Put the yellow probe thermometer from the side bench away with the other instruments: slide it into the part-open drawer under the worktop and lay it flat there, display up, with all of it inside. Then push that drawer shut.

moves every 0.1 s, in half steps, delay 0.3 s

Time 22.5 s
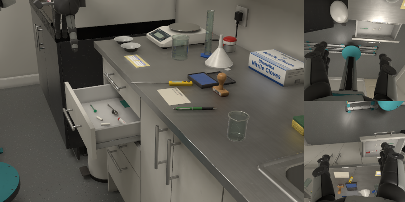C525 R439587549500600500460500592126t500425645i523574647m500574647r477574647e377554499 L418581682500600500540500408126t500576645i523426647m500426647r477426647e358538738

hold
B500497502
B500491508
B500482516
B500472524
B499463531
B498455538
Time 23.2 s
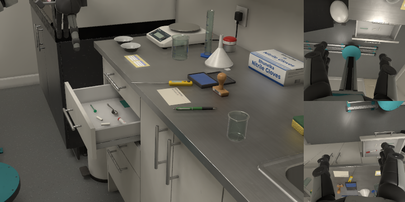C525 R442586550500600499458501591126t500425645i523574647m500574647r477574647e382554498 L418581682500600499542499409126t500576645i523426647m500426647r477426647e357538736

B497448544
B495443549
B492439552
B488435555
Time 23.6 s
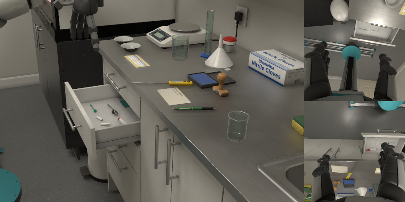C525 R455587549500600499450501586126t500425645i523574647m500574647r477574647e397554494 L419581679500600500550500414126t500576645i523426647m500426647r477426647e354538729

B486434557
B483434557
B480436556
B479439554
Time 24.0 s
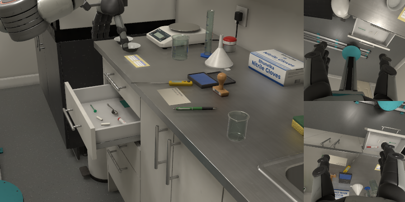C525 R477587551500600499435501576126t500425645i523574647m500574647r477574647e433554485 L417581671500600500565500424126t500576645i523426647m500426647r477426647e344538707

B478444551
B477450547
B478457542
B480464536
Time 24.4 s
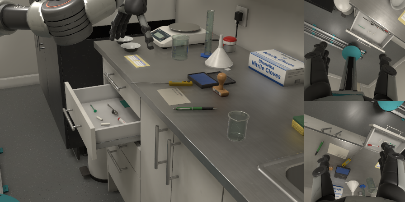C525 R492587553500600500423500564126t500425645i523574647m500574647r477574647e459554481 L413581662500600500577500436126t500576645i523426647m500426647r477426647e335538686

B483471529
B487479521
B492487514
B497494506
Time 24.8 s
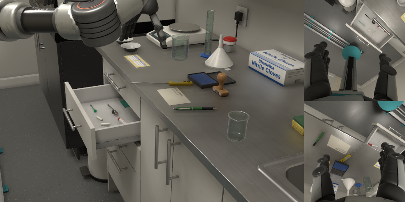C525 R498587555500600500417500556126t500425645i523574647m500574647r477574647e472554480 L409581655500600500583500444126t500576645i523426647m500426647r477426647e329538672

hold
hold
hold
hold
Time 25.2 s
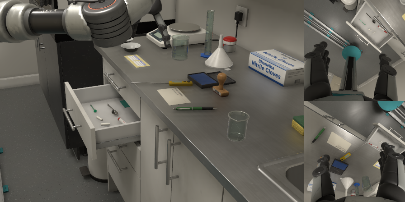C525 R500587556500600500415500553126t500425645i523574647m500574647r477574647e478554480 L407581653500600500585500447126t500576645i523426647m500426647r477426647e326538665

hold
hold
hold
R506504504500488500500t500502500i500498500m500498500r500498500
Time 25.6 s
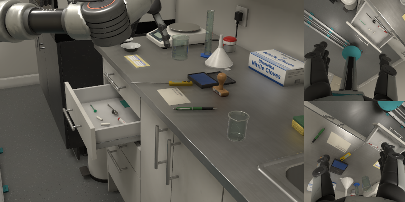C525 R500587556500600500415500553126t500425645i523574647m500574647r477574647e478554480 L407581653500600500585500447126t500576645i523426647m500426647r477426647e326538666

R512510505500474500500t500507500i500492500m500492500r500492500
R521518509500460500500t500512500i500488500m500488500r500488500
R525524513500450500500t500511500i500489500m500489500r500489500
R529526514500442500500t500509499i500490499m500490499r500490499
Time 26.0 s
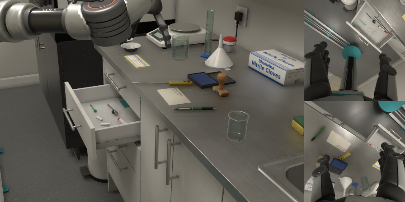C525 R501588557500600500410500545126t500427645i523571647m500571647r477571647e478554481 L407581653500600500585500447126t500576645i523426647m500426647r477426647e326538666

R531526514500438498500t500507499i500489499m500489499r500489499
R531526514500436498500t500506500i500489500m500489500r500489500
R531526514500436500500t500506500i500488500m500488500r500488500e507506516
R531526514502436500500t500507500i500487500m500487500r500487500e507502518
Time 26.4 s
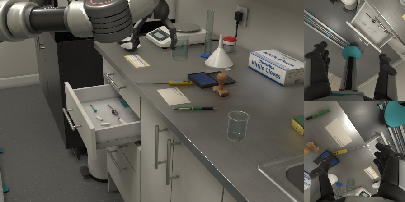C525 R507592559500600499400500510103t500438645i523558647m500558647r477558647e479553483 L407581653500600500585500447126t500576645i523426647m500426647r477426647e326538666

R531528516502436500500t500508500i500488500m500488500r500488500e507498520
R533526516500436498500t500509500i500488500m500488500r500488500e507492524
R531528514500436498500t500510500i500488500m500488500r500488500
R531526514502436500500t500510500i500490500m500490500r500489500
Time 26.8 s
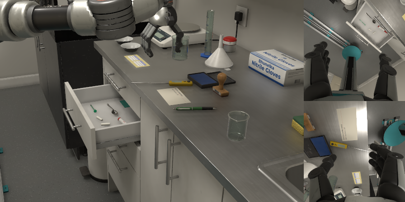C525 R514599563500600500410500456080t500445645i523542646m500542646r477542646e481552488 L407581653500600500585500447126t500576645i523426647m500426647r477426647e326538666

R531526514502436500500t500511500i500495500m500495500r500495500
R531528514500438498500t500510500i500496500m500496500r500496500 L502500500
R531530514500438498500t500511500
R529532514500440498500i500499500m500499500r500499500
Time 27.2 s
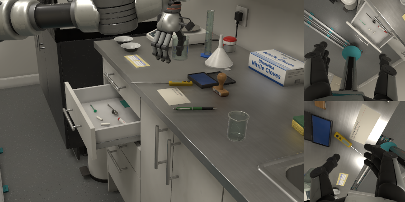C525 R521605566499600500441500419058t500455645i523531647m500531647r477531647e482551493 L407581653500600500585500447126t500576645i523426647m500426647r477426647e326538666

R527538514502444500500t500507498i500495499m500495499r500495499
R523550511502452500500t500502499i500499500m500499500r500499500
R518558507500462498500t500503499r500499500
R512552505500476498500t500511498i500496499m500496499r500496499
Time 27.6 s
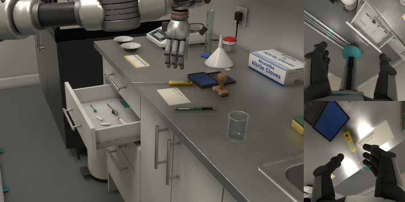C525 R527611569500600500477500403048t500464645i523530647m500530647r477529647e483551498 L407581653500600500585500447126t500576645i523426647m500426647r477426647e327538665

R504540502t500501500i500501500m500501500r500501500
R500520500t500503500i500499500m500499500r500499500
R500506500t500498501i500503501m500503501r500503501
R500500500
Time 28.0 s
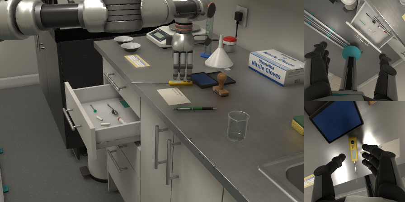C525 R530624571500600500501500400037t500471644i523526646m500526646r477526646e485555502 L407581653500600500585500447126t500576645i523426647m500426647r477426647e327538665

R500500500500500500500
Rt500502501i500497500m500497500r500498500
R500504498t500502500i500498500m500498500
R498508498t500510498i500494499m500494499r500494499
R498512498t500502500i500499500m500499500r500499500
R498512500t500508498i500495499m500495499r500496499
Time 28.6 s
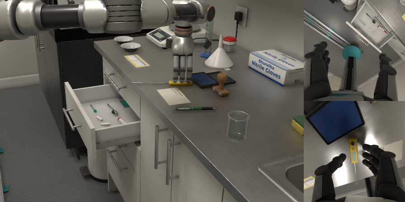C525 R530624571500600500501500400040t500470645i523528647m500528647r477528647e485555502 L407581653500600500585500447126t500576645i523426647m500426647r477426647e327538665

R500512500t500498501i500501500m500501500r500501500
R500510500
R500510500
R500512500
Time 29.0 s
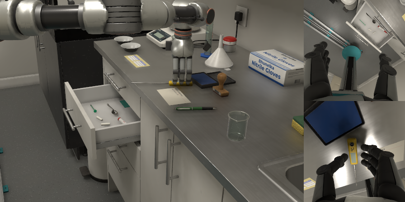C525 R530627571500600500501500400031t500476644i523524646m500524646r477524646e485556502 L407581653500600500585500447126t500576645i523426647m500426647r477426647e327538665

R500512500
R500512500
R500510500
R500500500
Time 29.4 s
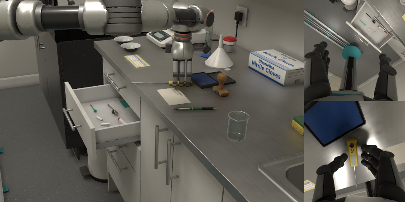C525 R530629571500600500501500400034t500473645i523525646m500525646r477525646e485557502 L407581653500600500585500447126t500576645i523426647m500426647r477426647e327538665

hold
hold
hold
hold
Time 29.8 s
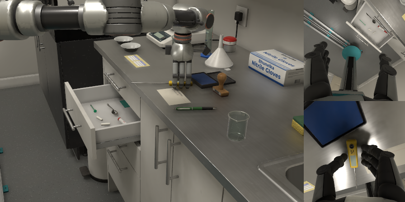C525 R530630571500600500501500400034t500473645i523525646m500525646r477525646e485557502 L407581653500600500585500447126t500576645i523426647m500426647r477426647e327538665

Rr500500501
Rt500502500i500498500m500498500r500499500
Rt500505500i500496500m500496500r500496500
Rr500495500
Rt500505500i500496500m500496500
Rt500505500i500496500m500496500r500496500
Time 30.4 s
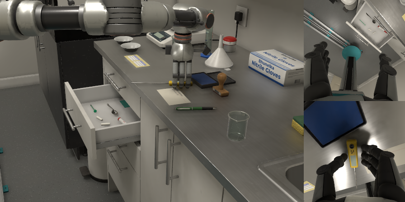C525 R530630571500600500501500400032t500474645i523524646m500524646r477525646e485557502 L407581653500600500585500447126t500576645i523426647m500426647r477426647e327538665

Rt500505500i500496500m500496500r500496500
Rt500505500i500496500m500496500r500496500
Rt500500499i500496500m500496500r500496500
Rt500503499i500499500m500499500r500499500
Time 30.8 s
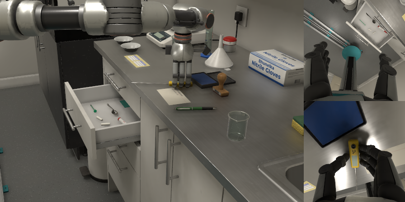C525 R530630571500600500501500400023t500479645i523520646m500520646r477520646e485557502 L407581653500600500585500447126t500576645i523426647m500426647r477426647e327538665

Rt500508497i500497499m500498499r500498499
Rt500514495i500496498m500496498r500496498
Rt500514495i500495498m500495498r500495498
Ri500494498m500494498r500494498
hold
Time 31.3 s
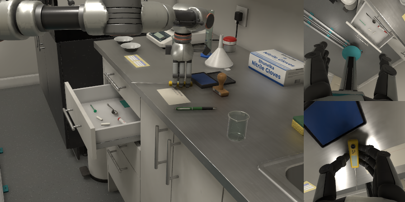C525 R530630571500600500501500400020t500481645i523518646m500518646r477518646e485557502 L407581653500600500585500447126t500576645i523426647m500426647r477426647e327538665

hold
R500480500
R496460500
R476452503502508500500 L500500500
R450456507504516498500
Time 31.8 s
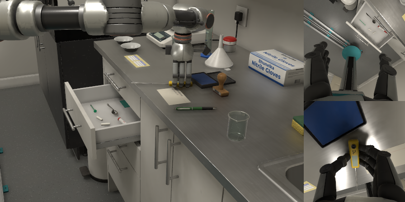C525 R530629571500600500501500400019t500482644i523519646m500519646r477518646e485556502 L407581653500600500585500447126t500576645i523426647m500426647r477426647e327538665

R422470509506526496500
R399484512508534494500
R389496517510536493500
R387506519510536495500
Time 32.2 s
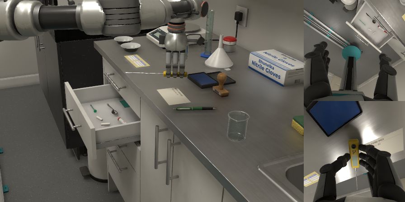C525 R522620572502600502493502400019t500482644i523519646m500519646r477518646e484555498 L407581653500600500585500447126t500576645i523426647m500426647r477426647e327538665

R387514519510538495500
R389520519510538493500e498496496
R393530522510536493500
R397542526508534496500
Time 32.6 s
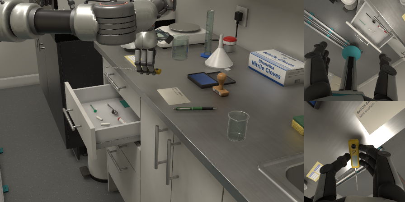C525 R499620575509599508466510406019t500482644i523519646m500519646r477518646e481557489 L407581653500600500585500447126t500576645i523426647m500426647r477426647e327538665

R410560529508534496500
R424574536510532495500
R440586540510528495500
R452590541510526495500e514502601
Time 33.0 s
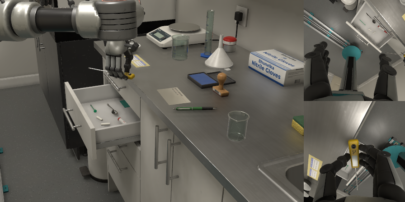C525 R476628580518598511443519420019t500482644i523519646m500519646r477518646e482556492 L407581653500600500585500447126t500576645i523426647m500426647r477426647e327538665

R466586538508524496500e508510602
R478578535508520496500e503518588
R488560527506514498500e500524562
R493538518504510500500
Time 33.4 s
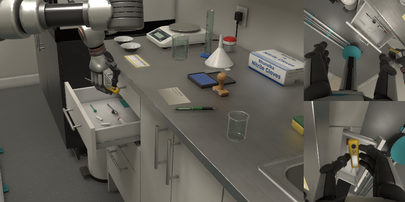C525 R463649589525596513428528437019t500482644i523519646m500519646r477518646e486556517 L407581653500600500585500447126t500576645i523426647m500426647r477426647e327538665

R498518508
hold
hold
hold
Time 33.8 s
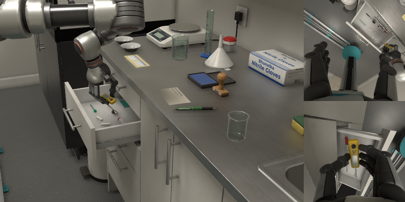C525 R461658594528595514423530443019t500482644i523519646m500519646r477518646e486560527 L407581653500600500585500447126t500576645i523426647m500426647r477426647e327538665

R500500500
R500510504500502498500
R501530514502508498500
R503552524504512496500
R504572532506516496500
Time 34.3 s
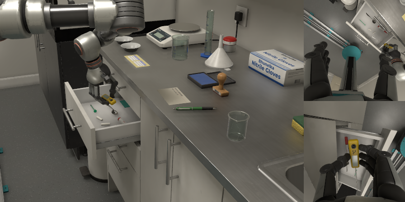C525 R461658594528595514423531444019t500482644i523519646m500519646r477518646e486561527 L407581653500600500585500447126t500576645i523426647m500426647r477426647e327538665

R504578534506518496500e488546561
R504574528506518496500e485544555
R505568522506516496500e485544545
R509564516506514496500e486542533
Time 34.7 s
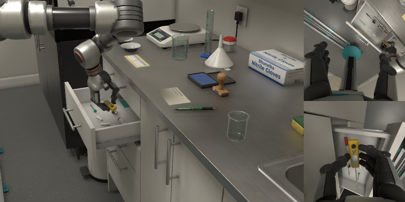C525 R462671599532594514419534453019t500482644i523519646m500519646r477518646e484569539 L407581653500600500585500447126t500576645i523426647m500426647r477426647e327538665

R512562507506514496500e487542523
R514560501506514496500e487544517
R514554499504510496500e489538513
R512540501e492524508
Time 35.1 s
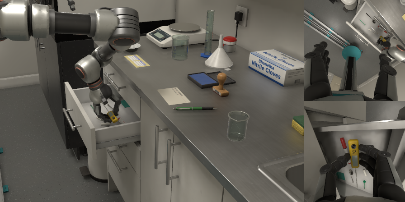C525 R464686604536592513415539464019t500482644i523519646m500519646r477518646e481579547 L407581653500600500585500447126t500576645i523426647m500426647r477426647e327538665

R512528501502502500500e494516506
R510522501
R506516502500500500500
hold
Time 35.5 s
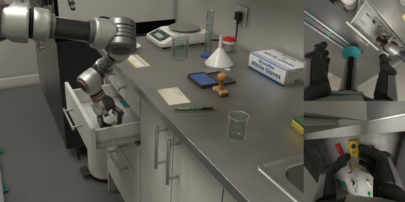C525 R467697604539591513414541470019t500482644i523519646m500519646r477518646e479585549 L407581653500600500585500447126t500576645i523426647m500426647r477426647e327538665

R500500500
Rt500511497i500493498m500493498r500493498
hold
R500500500t500505498i500496499m500496499r500496499
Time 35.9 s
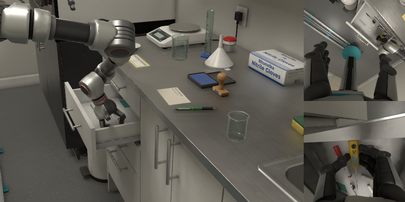C525 R468700604539591513414541471019t500482644i523519646m500519646r477518646e478586550 L407581653500600500585500447126t500576645i523426647m500426647r477426647e327538665

Rt500500499i500501500m500501500r500501500
Rt500499499
Rt500499500i500502500m500502500r500502500
Rt500498500i500502500m500502500r500502500
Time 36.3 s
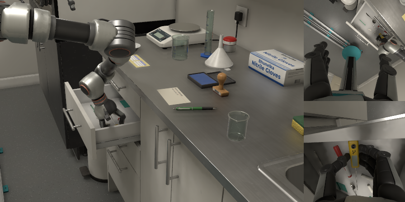C525 R468700604539591513414541471020t500481645i523519646m500518646r477518646e478586549 L407581653500600500585500447126t500576645i523426647m500426647r477426647e327538665

Rt500498500i500503500m500503500r500503500
Rt500492500i500507500m500507500r500506500
Rt500493500i500505500m500505500
Ri500504500m500504500
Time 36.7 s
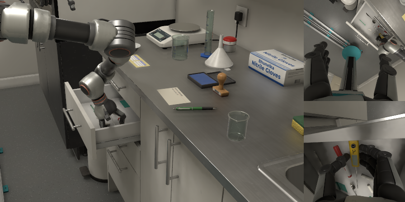C525 R468700604539591513414541471024t500479645i523521646m500521646r477521646e478586549 L407581653500600500585500447126t500576645i523426647m500426647r477426647e327538665

Rr500502500
hold
hold
R500498500
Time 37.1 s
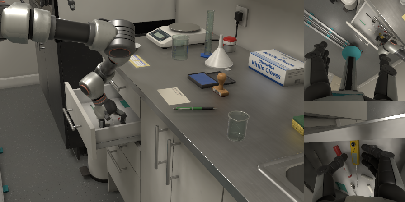C525 R468700604539591513414541471037t500472645i523527647m500526647r477526647e478586549 L407581653500600500585500447126t500576645i523426647m500426647r477426647e327538665

R500496500
R496488500
R490478497
R486466495
R482456493
R479444491498498502500
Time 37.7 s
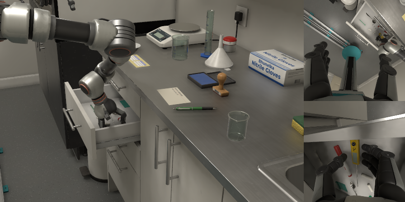C525 R468698604539591513414541471037t500472645i523527647m500527647r477526647e479585549 L407581653500600500585500447126t500576645i523426647m500426647r477426647e327538665

R475436489e511458487
R469434488
R463436484498500500500
R455444481
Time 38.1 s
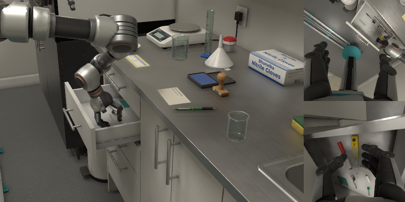C525 R464689603538591513414540470037t500472645i523527647m500527647r477526647e481580546 L407581653500600500585500447126t500576645i523426647m500426647r477426647e327538665

R447454477
R449466479500502498500
R455478483e497496516
R469490488500502500500e495494518
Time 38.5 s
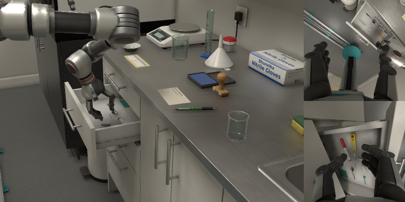C525 R456675599538592513414540469037t500472645i523527647m500527647r477526647e482573544 L407581653500600500585500447126t500576645i523426647m500426647r477426647e327538665

Re497498510
R498500498
hold
hold
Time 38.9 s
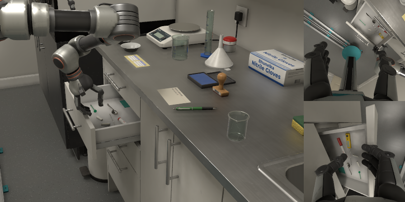C525 R446669595539591513414541470037t500472645i523527647m500527647r477526647e482572547 L407581653500600500585500447126t500576645i523426647m500426647r477426647e327538665

R479496491502502496500
R459492480502506494500
R438504470504510492500
R426524462503512490500
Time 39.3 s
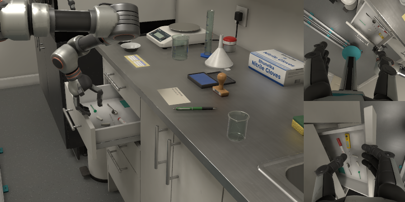C525 R446669595539591512413541471037t500472645i523527647m500527647r477526647e482572547 L407581653500600500585500447126t500576645i523426647m500426647r477426647e327538665

R430546462503512488500e452574571
R442566467503512486500e446582565
R465584478501510488500
R483592487501510490500
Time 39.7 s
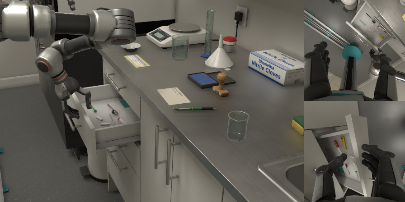C525 R432672588546588512415547478037t500472645i523527647m500527647r477526647e474584560 L407581653500600500585500447126t500576645i523426647m500426647r477426647e327538665

R499590490502508492500
R508580496502506494500e474550502
R516552503502504496500e488522501
R522524507
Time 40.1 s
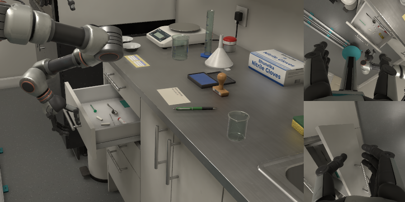C525 R425688583554584509418555486037t500472645i523527647m500527647r477527647e466598566 L407581653500600500585500447126t500576645i523426647m500426647r477426647e327538665

R523508509
R518502507
R516500507
R521500509
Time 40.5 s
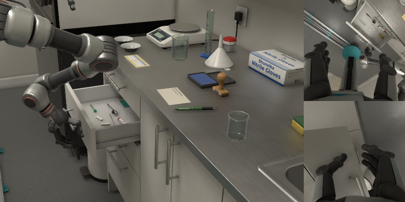C525 R429700584557582508419558489037t500472645i523527647m500527647r477527647e463604565 L407581653500600500585500447126t500576645i523426647m500426647r477426647e327538665

R531500514t500497501
R541500518t500496501
R549500521t500495502
R558500525t500494502
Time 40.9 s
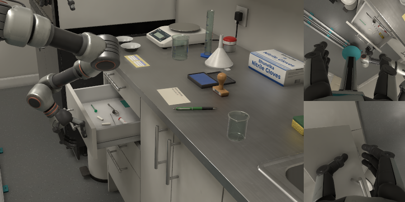C525 R432700585557582508419558489034t500474644i523527647m500527647r477527647e465603564 L407581653500600500585500447126t500576645i523426647m500426647r477426647e327538665

R562500526t500493502e521470487
R564500526
R562498524t500493501
R562498524t500493501
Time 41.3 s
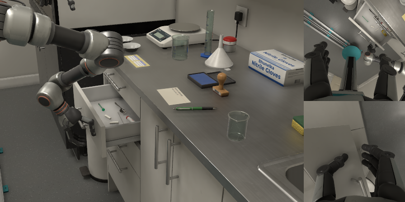C525 R442700589557582508419558489034t500475644i523527647m500527647r477527647e469599561 L407581653500600500585500447126t500576645i523426647m500426647r477426647e327538665

R562498526t500493501
R564498526t500493501
R562498524t500492501e512480491
R560498525e508482496
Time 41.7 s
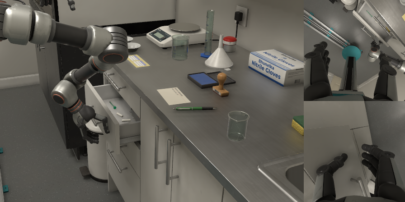C525 R456700595557582508419558488036t500473645i523527647m500527647r477527647e473593557 L407581653500600500585500447126t500576645i523426647m500426647r477426647e327538665

R551498521e508486494
R543498518e506490494
R533500514t500494501
R527498512t500495501
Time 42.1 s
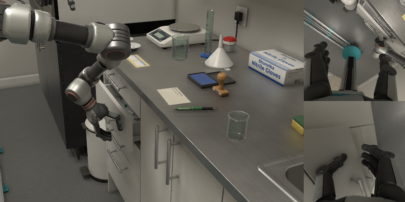C525 R467700600557582508419558488037t500472645i523527647m500527647r477527647e474590556 L407581653500600500585500447126t500576645i523426647m500426647r477426647e327538665

R523498509t500496501
R516500507t500501500
R516500507t500503500
R516502507t500502500
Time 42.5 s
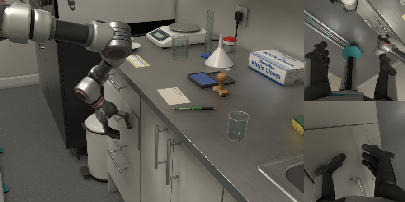C525 R475700603557582508419558489042t500466646i523527647m500527647r477527647e475589555 L407581653500600500585500447126t500576645i523426647m500426647r477426647e327538665

R514502505
hold
Rt500494502
Rt500492502
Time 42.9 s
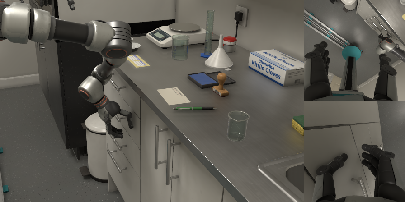C525 R477699604557581508419558489033t500475644i523527647m500527647r477527647e475589555 L407581653500600500585500447126t500576645i523426647m500426647r477426647e327538665

Rt500491502
R502502502t500488502i500502500m500502500r500502500
R488502497t500481502i500507500m500507500r500507500
R469498488t500473501i500513500m500513500r500513500
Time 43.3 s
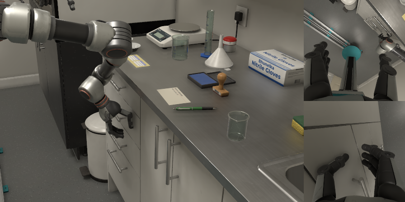C525 R477699604557581508419558489032t500477644i523527647m500527647r477527647e475589554 L407581653500600500585500447126t500576645i523426647m500426647r477426647e327538665

R449490477t500468499i500517500m500517500r500517500
R432482470t500478499i500519500m500519500r500519500e498494508
R424472468t500488499i500516500m500516500r500516500
R424464470t500497500
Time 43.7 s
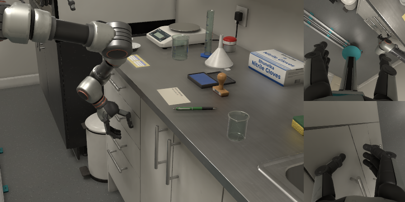C525 R474699603557582508419558489050t500464645i523532647m500532647r477532647e475589555 L408581653500600500585500447126t500576645i523426647m500426647r477426647e327538665

R430462472
R440466475t500501501
R457474482t500501500
R469484488
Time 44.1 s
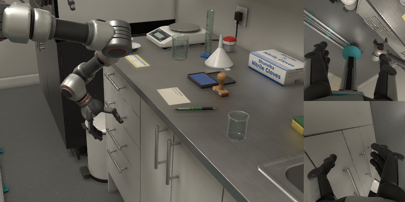C525 R457692595557582509419558489090t500444645i523552647m500552647r477552647e475588556 L407581653500600500585500447126t500576645i523426647m500426647r477426647e327538665

R484492495
R496498498
hold
hold
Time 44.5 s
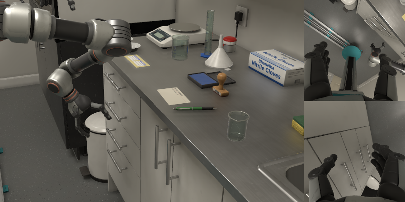C525 R449687592557582509419558489090t500445645i523553647m500553647r477553647e474588557 L407581653500600500585500447126t500576645i523426647m500426647r477426647e327538665

hold
hold
hold
hold
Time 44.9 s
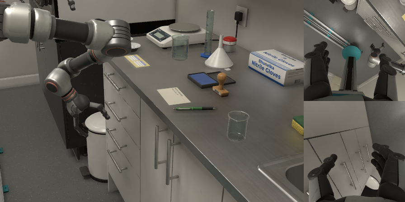C525 R448687592557582508419558489090t500445645i523553647m500553647r477553647e474588558 L407581653500600500585500447126t500576645i523426647m500426647r477426647e327538665

hold
hold
hold
hold
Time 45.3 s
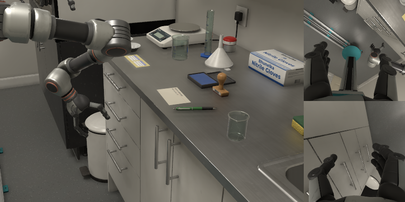C525 R448687592557582508419558489090t500445645i523553647m500553647r477553647e474588558 L407581653500600500585500447126t500576645i523426647m500426647r477426647e327538665

done
